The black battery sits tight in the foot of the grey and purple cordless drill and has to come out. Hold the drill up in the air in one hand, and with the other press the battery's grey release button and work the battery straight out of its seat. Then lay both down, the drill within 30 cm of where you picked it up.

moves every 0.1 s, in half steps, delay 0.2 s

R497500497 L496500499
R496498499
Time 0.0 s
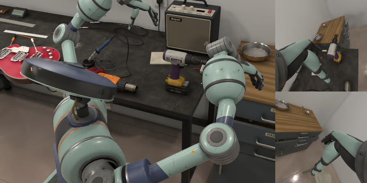C538 R577703503499600500595500530096t515488623i521606624m504606625r487607622e541683418 L493689603500600500405500469096t515512623i521394624m504394625r487393622e405695595

Le497468491
Le490462486
Le488456484
L495500496e489454482
Le487452479
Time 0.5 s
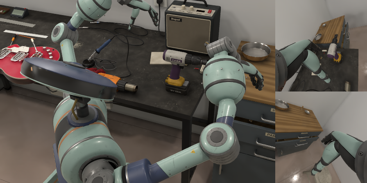C538 R578703503499600500595501530096t515488623i521606624m504606625r487607622e541683418 L493689603500600500405500469096t515512623i521394624m504394625r487393622e403693594

Le489446476
Le489444474
Le492442472
L495500503496500499500t500497501i500503501m500503500r500503500e500454479
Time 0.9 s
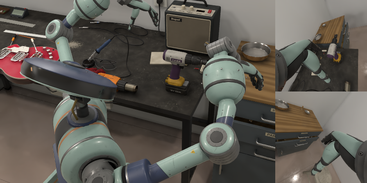C538 R577703503499600500595501530096t515488623i521606624m504606625r487607622e541683418 L493689603500600500405500469096t515512623i521394624m504394625r487393622e399687591

L498498512490500497500t500494501i500506501m500507500r500507500e518478497
L504498522481498494500t500491501i500509501m500510500r500510500e530500511
L508504534474496490500t500490500i500510500m500511500r500510500
L509516538468496488500t500495500i500504500m500505500r500505500
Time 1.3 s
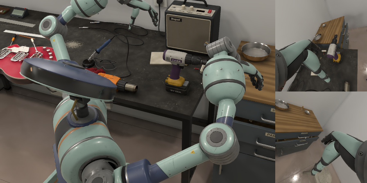C538 R577703503499600500595501530096t515488623i521606624m504606625r487607622e541683418 L493689604501600497405500469096t515509624i521398625m504397625r488397622e396681587

L507526540466496489500t500495500i500504500m500505500r500505500
L505538539466496489500t500492501i500504500
L505548537466494489500t500498500i500501500m500501500r500501500
L506558533466494489500t500498500i500501500m500501500r500501500
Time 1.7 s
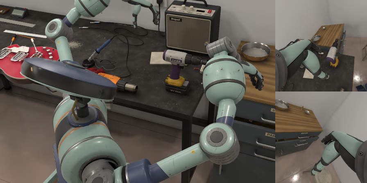C538 R577703503499600500595501530096t515488623i521606624m504606625r487607622e541683418 L496691611509597476406501467079t515500624i521406626m504406625r488406622e400688591

L506566529466496489500t500502500
L506574523466498488500e530580520
L509578517466496488500e533584516
Re502508513 L513582512466496488500e521566506
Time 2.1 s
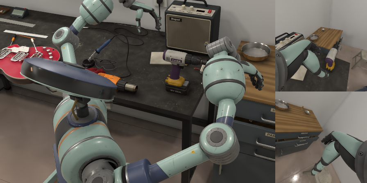C538 R577703503499600500595501530096t515488623i521606624m504606625r487607622e541683418 L500702618518586453407499464073t515497625i521409625m504409625r488408622e404702596

L515586507468496490500e508542500
L518588497468496490500e507540498
L523586492468496488500e513542498
L531586487466496488500e524552497
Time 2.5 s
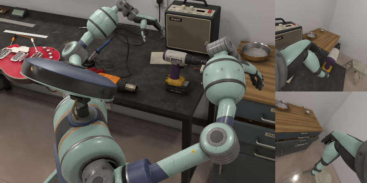C538 R577703503499600500595501530096t515488623i521606624m504606625r487607622e541683418 L504716622526572436408499462074t515498625i521409625m504409625r488408622e410722599

L541584481466494489500e537558497
L545574476469494491500e544566493
L539556474474496490500e549564492
L528536477481498492500e544550493
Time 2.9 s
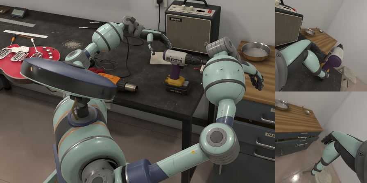C538 R577703503499600500595501530096t515488623i521606624m504606625r487607622e541683418 L514736622535549420409497459074t515498625i521409625m504409625r488408622e413732598

L510516486
hold
hold
hold
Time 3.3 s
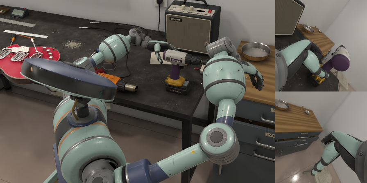C538 R577703503499600500595501530096t515488623i521606624m504606625r487607622e541683418 L521744618538536415409496458074t515498625i521409625m504409625r488408622e417740597

hold
hold
L490500497
L488500498
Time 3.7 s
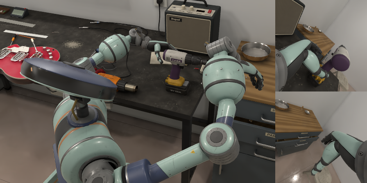C538 R577703503499600500595501530096t515488623i521606624m504606625r487607622e541683418 L521744618538536415410496457074t515498625i521409625m504409625r488408622e417740597

hold
hold
L493500496
L495500494
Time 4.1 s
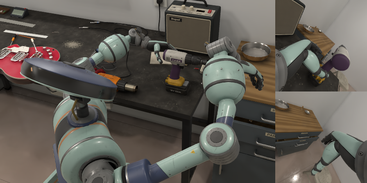C538 R577703503499600500595501530096t515488623i521606624m504606625r487607622e541683418 L521744619538536415410496457074t515498625i521409625m504409625r488408622e417740597

L503506482498506501500
L512514466496514505500
L522522455496520507500
L527526448496522507500t500501500i500501500m500501500r500502500
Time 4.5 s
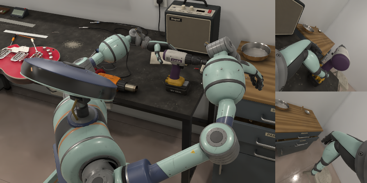C538 R577703503499600500595501530096t515488623i521606624m504606625r487607622e541683418 L521744618537536414409495459074t515498625i521409625m504409625r488408622e418740597

L521524446496520505500t500497500i500504500m500505500r500505500
L513518452499514504500i500505500r500505500
L504514461499510504500m500505500r500505500
L501508471t500497500i500503500m500503500
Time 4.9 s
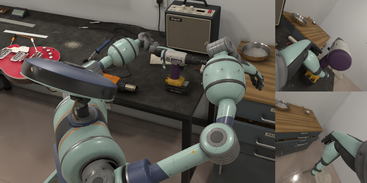C538 R578703503499600500595501530096t515488623i521606624m504606625r487607622e541683418 L527749608522534409404489473073t515498625i521410625m504410625r488410622e427744596

L497504482500502500500t500497500i500502500
L495502494
Lt500501500
Lt500495500i500504500m500503500r500504500
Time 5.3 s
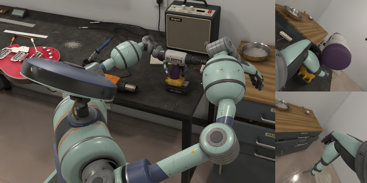C538 R577703503499600500595501530096t515488623i521606624m504606625r487607622e541683418 L528752602517534408403487478064t515494625i521414625m504415625r488415622e428746595

Lt500501500i500501500m500501500r500501500
Lt500497500i500503500m500504500r500504500
Lt500497500i500505500m500505500r500505500
Lm500505500
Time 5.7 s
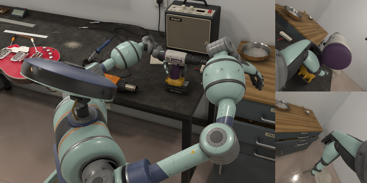C538 R577703503499600500595501530096t515488623i521606624m504606625r487607622e541683418 L528752602516534408403487478059t515491625i521417625m504417625r488417622e428746595

Lt500497500i500505500m500505500r500505500
Lt500496500i500505500m500505500r500505500
Li500505500m500505500r500505500
Lt500496500i500505500m500505500r500499500
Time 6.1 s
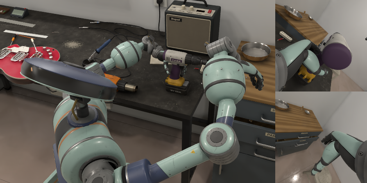C538 R577703503499600500595501530096t515488623i521606624m504606625r487607622e541683418 L528752602516534408403487478051t515488625i521422626m504422625r488422622e428746595

Lt500495500i500505500m500505500r500499500
Lt500495500i500505500m500502500
Lt500495500i500506500m500500499
Lt500494500i500506500
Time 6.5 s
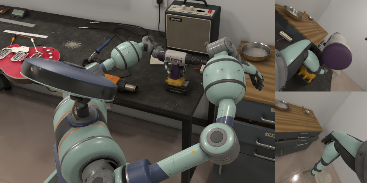C538 R577703503499600500595501530096t515488623i521606624m504606625r487607622e541683418 L528752602516534408403487478041t515484625i521429626m504427626r488423622e428746595

Lt500494500i500501500
Lt500494499i500500499
Lt500494499m500499500
Lt499495500
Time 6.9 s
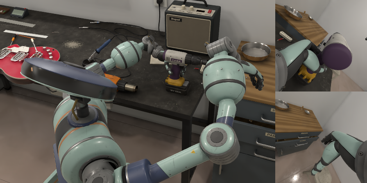C538 R578703503499600500595501530096t515488623i521606624m504606625r487607622e541683418 L528752602516534408403487478033t515477625i521432626m504427625r488423622e428746595

hold
Lt500495499i500504500m500502500r500501500
Lt502483494i500511497m500506499r500503499
Lt503471488i499518494m500509497r500505499
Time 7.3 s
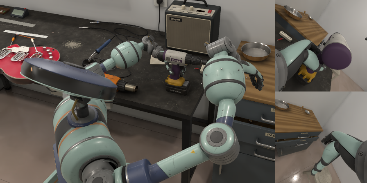C538 R577703503499600500595501530096t515488623i521606624m504606625r487607622e541683418 L528752602516534408403487478029t515472625i521431625m504426625r488422622e428746595

Lt503471488i499518494m500509497r500506499
Li499517495m500509498r500506499
Lm500509498
Lr501506499
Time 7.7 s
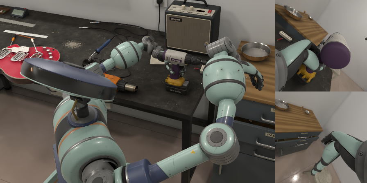C538 R577703503499600500595501530096t515488623i521606624m504606625r487607622e541683418 L528752601517535408403488478020t515467622i521434624m504428624r487423621e428746595

Lt503476490
hold
Rt500501500i500499500m500499500r500499500
R496502501501502502500t500504501i500496501m500495500r500495500 L496494499
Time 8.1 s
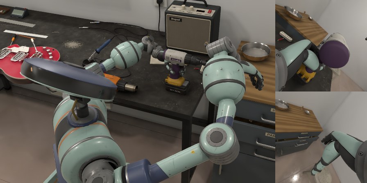C538 R577703503499600500595501530096t515488623i521606624m504606625r487607622e541683418 L528752602517535408403488478019t515466622i521435624m504429625r488424621e427746595

R496504505502504507500t500508501i500492501m500492500r500492500 L496488499
R497508510505506512500t500510501i500490501m500490500r500490500 L495476496
R496512511507508517500t500511500i500490500m500489500r500490500 L496466493i500517494m501509497r500507499
R496516513509512524500t500503500i500497500m500499500r500494500 L496452486499502498500t505481493i500517494m501508497r500508499e524488503
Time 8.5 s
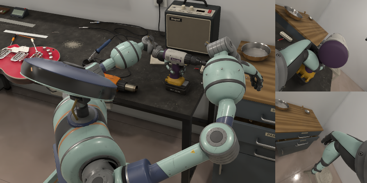C538 R577703504497600501596503529094t515492624i521601625m504602625r488602622e541684419 L528752602517535408403487478019t514466622i520435624m504429625r488424621e428746595

R494520519510516528500t500509501i500496500m500498500r500494500 L496444478499502496500
R495524522511518531500t500502500i500499500m500499500r500499500 L498440472500500492500t503490497i500517495m500502500
R497526522511518531500t500504500i500496500m500495500r500497500 L499442468500500492500t502492498m500501501r500502500
R497528522511518531500i500497500m500495500 L501450463501502490500t502491497i500515495m500502501r500503500
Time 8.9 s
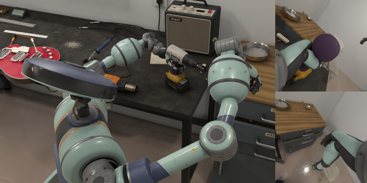C538 R577707508481598507596517522078t515501625i521593626m504595625r488592622e541686424 L529745599516533407403487479000t516452618i520441622m505439622r488431620e427743596

R497528522511516531500t500508500i500495500m500498500 L502456459499502489500t503489496i501515494m500503500
R495530522513516531500t501521499i500488500m500494500 L501464454499500489500t503487495
R495530522513518531500t500501500i500499500m500499500 L501464454499500489500i501516494m500502499r500502500
R494530521511518531500t500493500i500504500 L502468453501502490500i500517494r500503500
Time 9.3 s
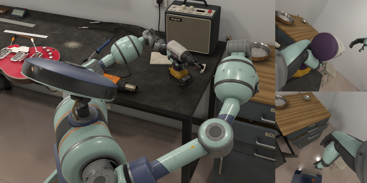C538 R577713514460590518592538511068t515506625i521588626m504590625r488589622e541691431 L531736592516531406402492480000t516454619i519443623m505441623r488434620e426743596

R492528519511518531500 L504470453501502490500m500502500
R492530519511518531500e486516546 L505472451501500490500i500517493r500503499
R492528519511516531500e481510547 L505472451499500491500t502486494r500504499
R488526517511516531500e478510550 L503472451499502491500
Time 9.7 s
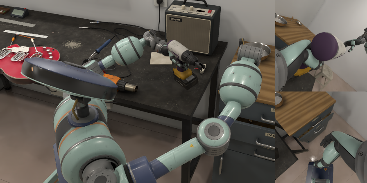C538 R576718520445578530583556505064t515509625i521587626m504588625r488589622e540696437 L533731584517530406402497481000t516454620i521443624m505442622r488434621e426744596

R485526516511518531500e481516549 L502474453499502489500
R483526516511518531500e480520546 L505474451501500490500
R481522515511518531500 L505472451501500490500
R477522514511518531500 L503472451500502492500
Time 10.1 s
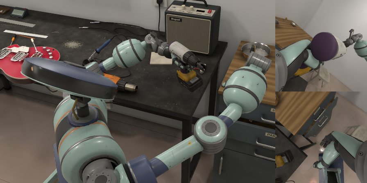C538 R576724526432559545565576500068t515506625i521588626m504589625r488589622e538698441 L536726573518527405402503482000t516454620i521444623m505444622r488435621e427746595

R473522513511516531500 L502472453500502492500
R473520513511516531500 L504470453500500492500
R471516514512518529500 L504470453500500492500e535504496
R469512511511518526500 L502472459e534500498
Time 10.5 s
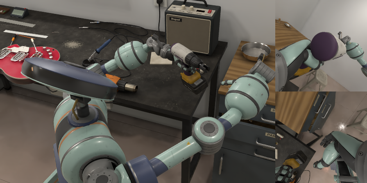C538 R574728532427538557546589500068t515506625i521588626m504589625r488589622e538703445 L538722563518525405402509483000t516455620i521444623m505444622r488435620e429748595

R474508504510514522500e502524501 L502474467501500496500t501486494r500504499e537502497
R476504503507510517500e498512508 L499476475501500496500e532504497
R479500500507508512500e495508511 L497480482e528502496
R482500497 L495488490e526504496
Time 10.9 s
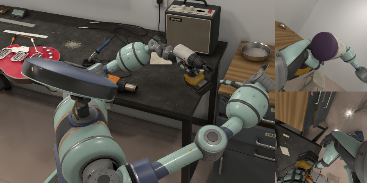C538 R572730536428520567529596502068t515506625i521588626m504589625r488589622e540710442 L540718555519524405402511484000t516455620i521444623m505444622r488436620e432747595

L495490496e525506495
L494492500503500497500e522506496
hold
L494492500
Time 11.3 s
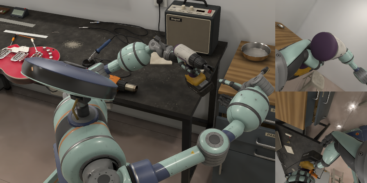C538 R570730538430512570521598504068t515506625i521588626m504589625r488589622e541710440 L541716551519523405402512484000t516455620i521445623m505444622r488436620e433747595

Lt502486495m500501500r500504498
hold
R486496491
R484496491 L492492498
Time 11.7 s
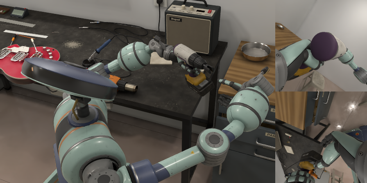C538 R570731538430513570521598504068t515506625i521588626m504589625r488589622e541710440 L541716552519524405402513484000t516455620i521445623m505444622r488436620e433747595

hold
hold
L492492500
hold
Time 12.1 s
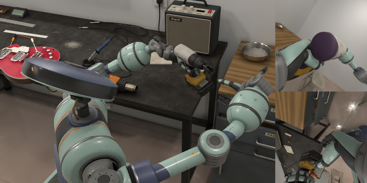C538 R570730538430513570521598504068t515506625i521588626m504589625r488589622e541711439 L541716551519524405402513484000t516456621i521445623m505445622r488437619e433747595

R487498494500502500500
R481500500505506497500
R470506508509512497500
R463510512514516496500 L494492498
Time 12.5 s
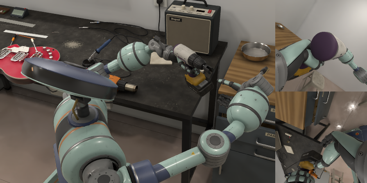C538 R569730538430512571521598504068t515506625i521588626m504589625r488589622e541711439 L541716551519524405402513484000t516456621i521445623m505445622r488437619e433747595

R458512514516518495500
R454510519517518493500
R456508522514516494500
R462504522512512495500
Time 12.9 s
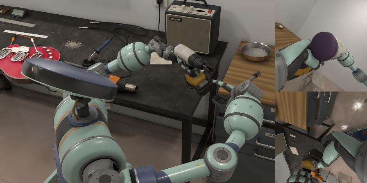C538 R564733541438508578524596510068t515506625i521588626m504589625r488589622e545716428 L541716551519524405402513484000t516456621i521445623m505445622r488437619e433747595

R470502522509510497500t500501500i500499500m500498500r500498500
R478498518507508498500t500503500i500496500m500496500r500496500
R484498512504504499500t500508500m500498500
R490496505502502499500t499500500i500500499m500499500r500499500
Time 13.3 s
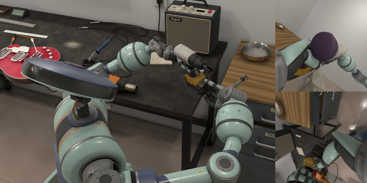C538 R558734546446503584528595515068t515506625i521588626m504589625r488589622e546719424 L541716551519524405402513484000t516456621i521445623m505445622r488437619e433747595

Rt499500500i500499500m500499500r500499500
R495496496
Ri500497500m500498500r500498500
Rt500503500i500495500m500495500r500495500
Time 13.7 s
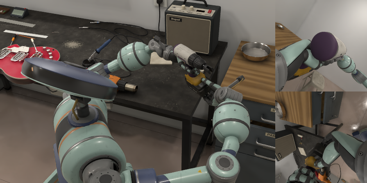C538 R556735549448501586529594517061t515509625i521585625m504585625r488585622e546720424 L541716551519524405402513484000t516456621i521445623m505445622r488437619e433747595

Ri500495500m500495500r500495500
Rt500504500i500495500m500495500r500495500 Lt502485494r500504498
Rt500503500i500495500m500495500r500495500
Rt500504500i500495500m500495500r500495500
Rt500504500i500501500m500500499r500495500
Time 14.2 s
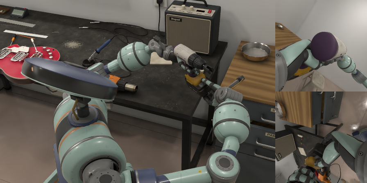C538 R556735549448501586529594517053t515512625i521580625m504580625r488580622e546720424 L541716551519524405402513484000t516456621i521445623m505445622r488437619e433747595

Rt500504500i500502500m500501500r500501500
Rt501506499i500495499m500497499r500499500
Rt501519496i500487498m500492499r500497499
Rt502530492i500480496m500489497r500495499
Rt503533491i499480496m500489497r500494499
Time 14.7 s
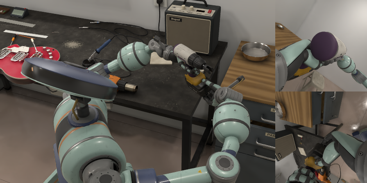C538 R556735549448501586529594517048t515515625i521579625m504579625r488578622e546720424 L541716551519524405402513484000t516456621i521445623m505445622r488437619e433747595

Rt503532491i499479496m500487497
hold
Rr500494499
Ri500479495
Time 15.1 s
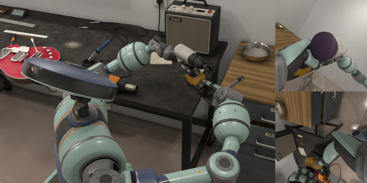C538 R556735549448501586529594517043t515518624i521576625m504577625r487577622e546720424 L541716551519524405402513484000t516456621i521445623m505445622r488437619e433747595

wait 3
R492494498
hold
hold
R489482496
R485472495
R483464495
R485466495
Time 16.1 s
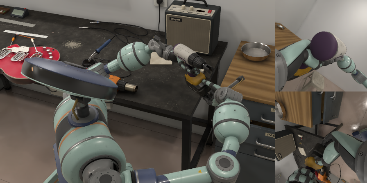C538 R556735549448501586529594517043t515518624i521576625m504576625r487576622e546719424 L541716551519524405402513484000t516456621i521445623m505445622r488437619e433747595

R496494501
R506528506t503530491r501495499 Lt501483493i498514494m500501499
R511540505
R508534500 Lt503484494m500501500
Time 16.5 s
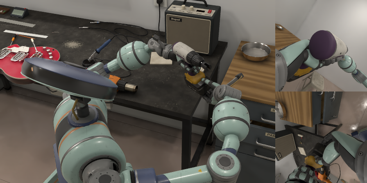C538 R555732548449502586530594516043t515520624i521578626m504578625r487578622e546718423 L540714551519524405402514484000t516456621i522446623m505445622r489438619e433746595

R501512498t502532490i499478495m501488497
Lt504483493
hold
hold
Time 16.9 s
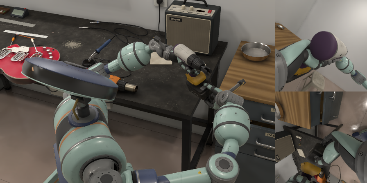C538 R557740549448501586530594517043t516520624i521577626m504577625r488577621e546723425 L541716551519524405402513484000t515456622i521446623m505445622r488437618e433747595

R497508495501502504500 L489476507504498501500
R499518491499502510500 L485458514508494502500
R497524491499504518500 L477452526515486505500
R494520494497508524500 L473462534522478509500
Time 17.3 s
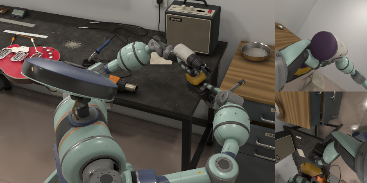C538 R557740549449501586529594516043t516520624i521577625m504578625r488577621e546723425 L541715552519525405402513484000t515456621i521446623m505445622r488437618e433746595

R490522497495508530500 L471472539526474510500
R487516500495508530500 L471482539526474510500
R487514500495508530500 L471490539526474510500
R487512500495508530500 L471494539526474510500
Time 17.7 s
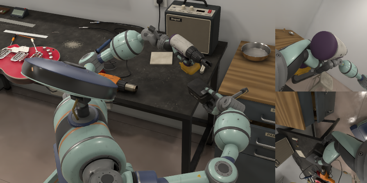C538 R558746549453495588513598512043t516520624i521577625m504578625r488577621e545728425 L537708558530539413404510472000t515456621i521446623m505446622r488437618e425733599

R487510502497508530500 L469496539526474510500
R484510504496508528500 L469498539526474512500t505483493i499515494
R484508504496508528500 L469504539526474512500
R484506505495508530500 L472506537526474510500
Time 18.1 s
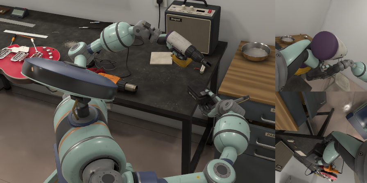C538 R556750550460489591492599508043t516520624i521577625m504578625r488577621e544731427 L533708567541557428410509457000t515456621i521446623m505446622r488437618e415720600

R484506505495508530500 L472506537528476511500t504482493i499517493
R482504505497508530500t500532490i500478495 L472508537526476510500
R481504507498508529500 L472510535526474510500i497515493
R481504507496508528500 L472514535526474510500t502479491i494512494r499504499
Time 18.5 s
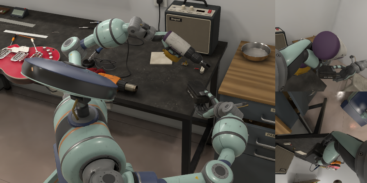C538 R554752552467486594471596504043t516520624i521577625m504577625r488577621e543734429 L529711576546573449419511442000t516456622i523446624m505446622r488438618e410714599

R481504509495506530500 L472514535526474510500
R481504509495508530500 L472516537526474510500i499516493m500501499
R479504508496508528500 L472518535524476510500
R479502508496508528500 L472520535524476510500
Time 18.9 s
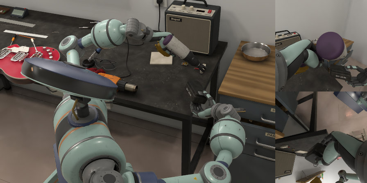C538 R552754554476484596451587503043t516519624i522577625m505578625r488577621e542737431 L525715584547584473430516431000t515456622i520445624m505446622r488439618e408712598

R479500508497508530500 L475522534526474510500
R478500510497508530500e489510524 L475524534526474510500
R478502510496508528500e489510524 L475528534524474510500
R478502510496508528500 L474530536524474510500
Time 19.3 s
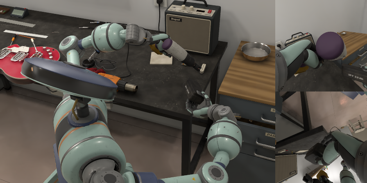C538 R549756557485484598433575503043t516519624i522577625m505578625r488577621e540741432 L520721593542591497442525423000t515456622i519445624m505446621r488439618e409713599

R476502509495506530500 L475532534527476508500
R476502511497506530500 L475536534526476510500
R476502511498508529500 L474542536524474510500
R476504511496508528500 L476544537524474510500
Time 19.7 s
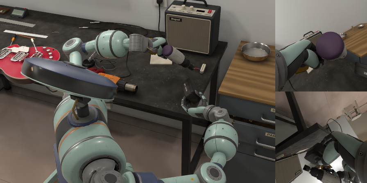C538 R546757559493485599421561503043t516519624i522577625m505578625r488577621e539743434 L517728601534592518453533418000t515456622i519445624m505446621r488439618e411716599

R481500509497506524500 L478542531521478506500
R483498507499504518500 L480532523517484505500
R489496503499504510500 L486514510
L491498501502496499500
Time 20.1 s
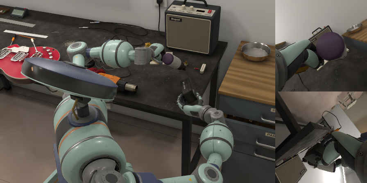C538 R542759563502489599409541506043t516519624i522577625m505578625r488577621e537746436 L512740610519589542465546418000t515456622i520445624m505446621r488439618e415721600

R494494494
L495488496501500498500
L495490496
hold
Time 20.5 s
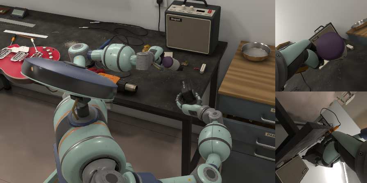C538 R541759563504490599407536507043t516519624i522577625m505578626r488577621e536747436 L510743612515587546468549419000t515456622i520445624m505446621r488439618e415723600

hold
hold
hold
R497494495
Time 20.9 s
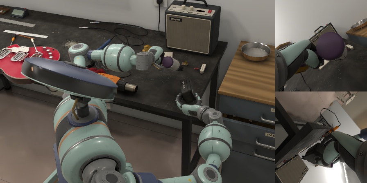C538 R541759563504490599407537507043t516519624i522577625m505578626r488577621e536747436 L510743612515587547467549419000t515456622i520445624m505446621r488439618e415723599

hold
hold
hold
R492496500501502504500 L493500510502496499500
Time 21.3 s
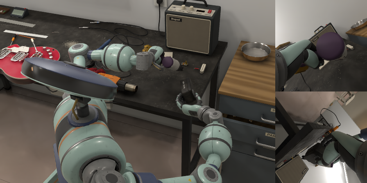C538 R541759563504490599407537507043t516519624i522577625m505578626r488577621e536747436 L510743612515587547467549419000t515456622i520445624m505446621r488439618e415723600

R487498502499502510500 L490514524506492500500
R483500507499504516500e490502520 L489526536510488503500
R483502509499506518500e492498520 L487532542511488504500
R483502507499506518500e492498519 L484534539510490501500
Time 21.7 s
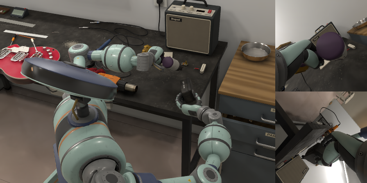C538 R541760564505491600406533507043t516519624i522577625m505578626r488577621e536747436 L510745615513586549469551420000t515456622i520445624m505446621r488439618e415723599

R481502507499504518500e490502520 L483538528506492500500
R481504507497504518500t501532489m499488497r499497500 L483540509
R481506509497504518500 L483542493
R481510509499506518500 L484542483
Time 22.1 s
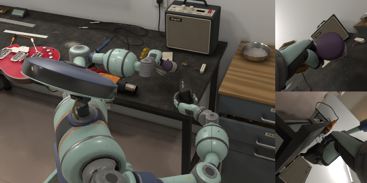C538 R538762566510495599403520511043t516519624i522577625m505577626r488577621e536746438 L507754624506582556473556422000t515456622i520446624m505446621r488439618e415725599

R481512509499506518500 L485546481t503480491i500519491r500497503
R483516507497504516500 L486546483
R488520507498502512500i499479496r501496500 L490546486t501480491r500498502
R491518503 L493538489r500502500
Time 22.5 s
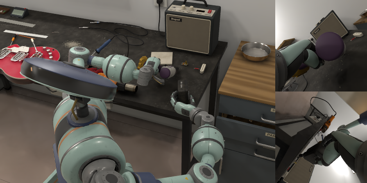C538 R535765569514499599401507514043t516519624i522577625m504577626r487577622e534749440 L505764622507581558474558423000t516456622i520445624m505447621r488439619e414726599

R492516500 L493530489t502481492i498516493r500503499
R492510498 L494520492
R494508498 L495514494
hold
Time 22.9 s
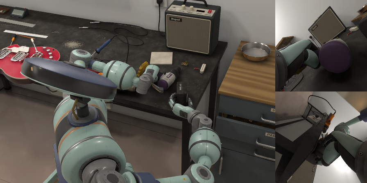C538 R534769570514501599401501514043t516519624i522577626m504577626r487577622e531753441 L503773620507581558474558423000t516456622i522447623m505447621r488438620e415730598

hold
L497496497
hold
R497498497t500525494i500484497m501491498 L496502499493502502500t501486494i497512495r500501500
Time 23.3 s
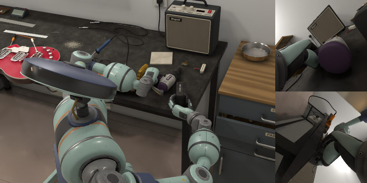C538 R533771570514500599401502514043t516519624i521577626m503577626r487577622e531754442 L503775620507581558475558422000t517456622i523447623m505447621r488439620e415731598

R497500497t500509499i500495500m500497500r500499500 L496500499493502504500t500495498i499504498
Rt500499500i500501500m500501500r500501500 L495494496493500504500t500501500i501500500r500499500
L495492496491500503500i501500500m500499500
R496496499i500501500m500501500r500501500 L495490496488500505500t500502500i501500500m500498500r500498500
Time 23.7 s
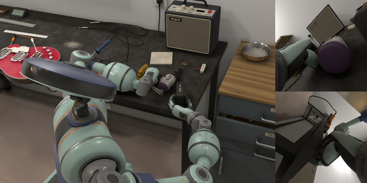C538 R533771570515500599401502515044t516518624i522577626m504577626r487576622e530754441 L503776620507582557474556422000t517455622i521446624m505447621r488439620e415731598

R497494497t500501500m500501500r500501500 L495490494486500506500i500499499r500498500
R497492495t500499500i500503500m500503500r500503500 L495490494484500505500t500503500i501498499m500496500r500496500
R498488493t500494499i500506499m500507499r500507500 L495490494481502507500t499510502i500491501m500491502r500493501
R495480490t499490500i500510499m500509499r500509500 L495488494479502506500t498518502i501484502m500486503r500490501
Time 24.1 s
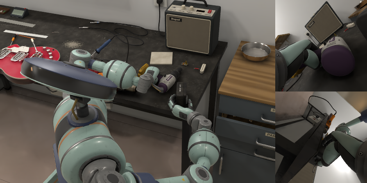C538 R533771570514501599401502514049t516515624i521579626m504579626r487578622e531754442 L503775619504586551472550418000t517459622i523445623m505445621r488437620e414729599

R493470481t499490500i500510499m500509499r500510500 L494490494477500508500t498524502i498479502m500484504r500486501
R493458475i500505500r500506500 L495494494477500508500t498527500i498484501m499485502r500487501
R495444469i500501500m500501500 L495498496476500509500t499528499i498489500m499486501r500487500
R494438467 L495502496476500509500t500528498i499491500m500487500r500489500
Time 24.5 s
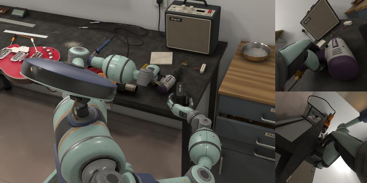C538 R533767568515501599401502515067t515507624i521589625m503588625r487588622e533752439 L503774617500592538470537412026t515472623i523429625m505431624r488426621e413726599

R495442469 L493504496477500508500t501526497i500490500m500488500r500489500
R495456475500500500500i500499500 L494502494479500508500t502522497i500490500m500489500r500489500
R494474486 L495502496481500507500t502515497i500491500m500490500r500490500
L495500496484500505500t500495502i500495500m500495500r500495500
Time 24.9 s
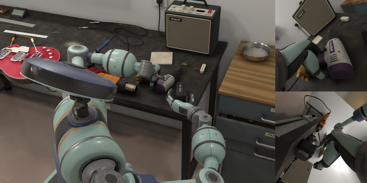C538 R532756562515501599401502515071t515504624i521590625m503589625r487590622e539746431 L502774616495597522469519407072t514502622i521415625m504414625r488410622e413723599

L494498498488500505500t499489504m500499500
L495494496491500503500t499486504r500502500
L497488497
L496480499r500503500
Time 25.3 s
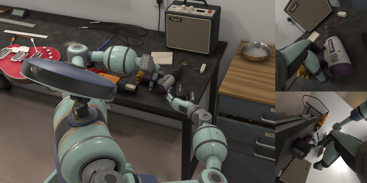C538 R532753560515501599401502515070t515504624i521589625m503589625r487590622e540744429 L502774615491599511468507405089t516511621i521407625m504406625r488402622e413723599

L496460499r500503500
L498440499
L500416500e535518502
L498404499e543518503
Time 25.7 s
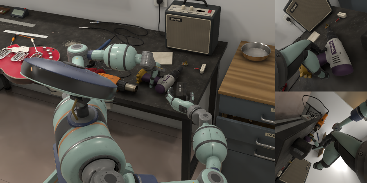C538 R532753560515501599401502515070t515504624i521589625m503589625r487590622e540744429 L502771614490599507468504405078t515500624i521407625m504406625r488404622e414723599

L498408499e549520503
L498428499e549524503
L498460499
hold
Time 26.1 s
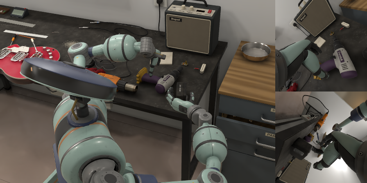C538 R532753560515501599401502515070t515504624i521589625m503589625r487590622e540744429 L502753614490599507468504405078t515500624i521407625m504406625r488406622e417722600

hold
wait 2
R498498499
R499500502 L498500501
hold
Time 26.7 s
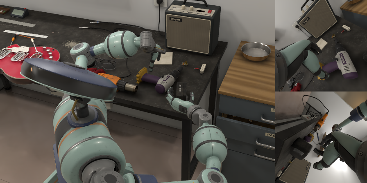C538 R532753560515501599401502515070t515504624i521589625m503589625r487590622e540744429 L503746613490599507468503405078t515500624i521407625m504406625r488406622e418722600

L498500501
hold
hold
hold
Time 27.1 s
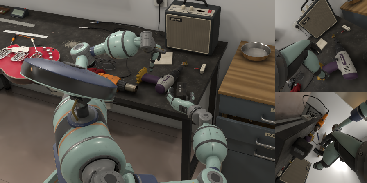C538 R532753561515501599401502514070t515504624i521589625m503589625r487590622e540744429 L503747614490599507468503405078t515500624i521407625m504406625r488406622e419723600

hold
hold
hold
hold
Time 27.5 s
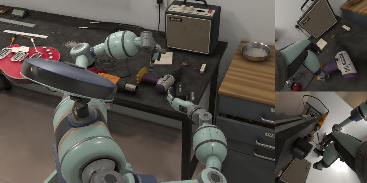C538 R532753561515501599401502514070t515504624i521589625m503589625r487590622e540744429 L503747614490599507468503405078t515500624i521407625m504406625r488406622e419723600

hold
hold
hold
hold
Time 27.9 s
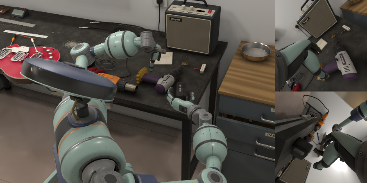C538 R532753561515501599401502515070t515504624i521589625m503589625r487590622e540744429 L503747614490599507468503405078t515500624i521407625m504406625r488406622e419723600

done
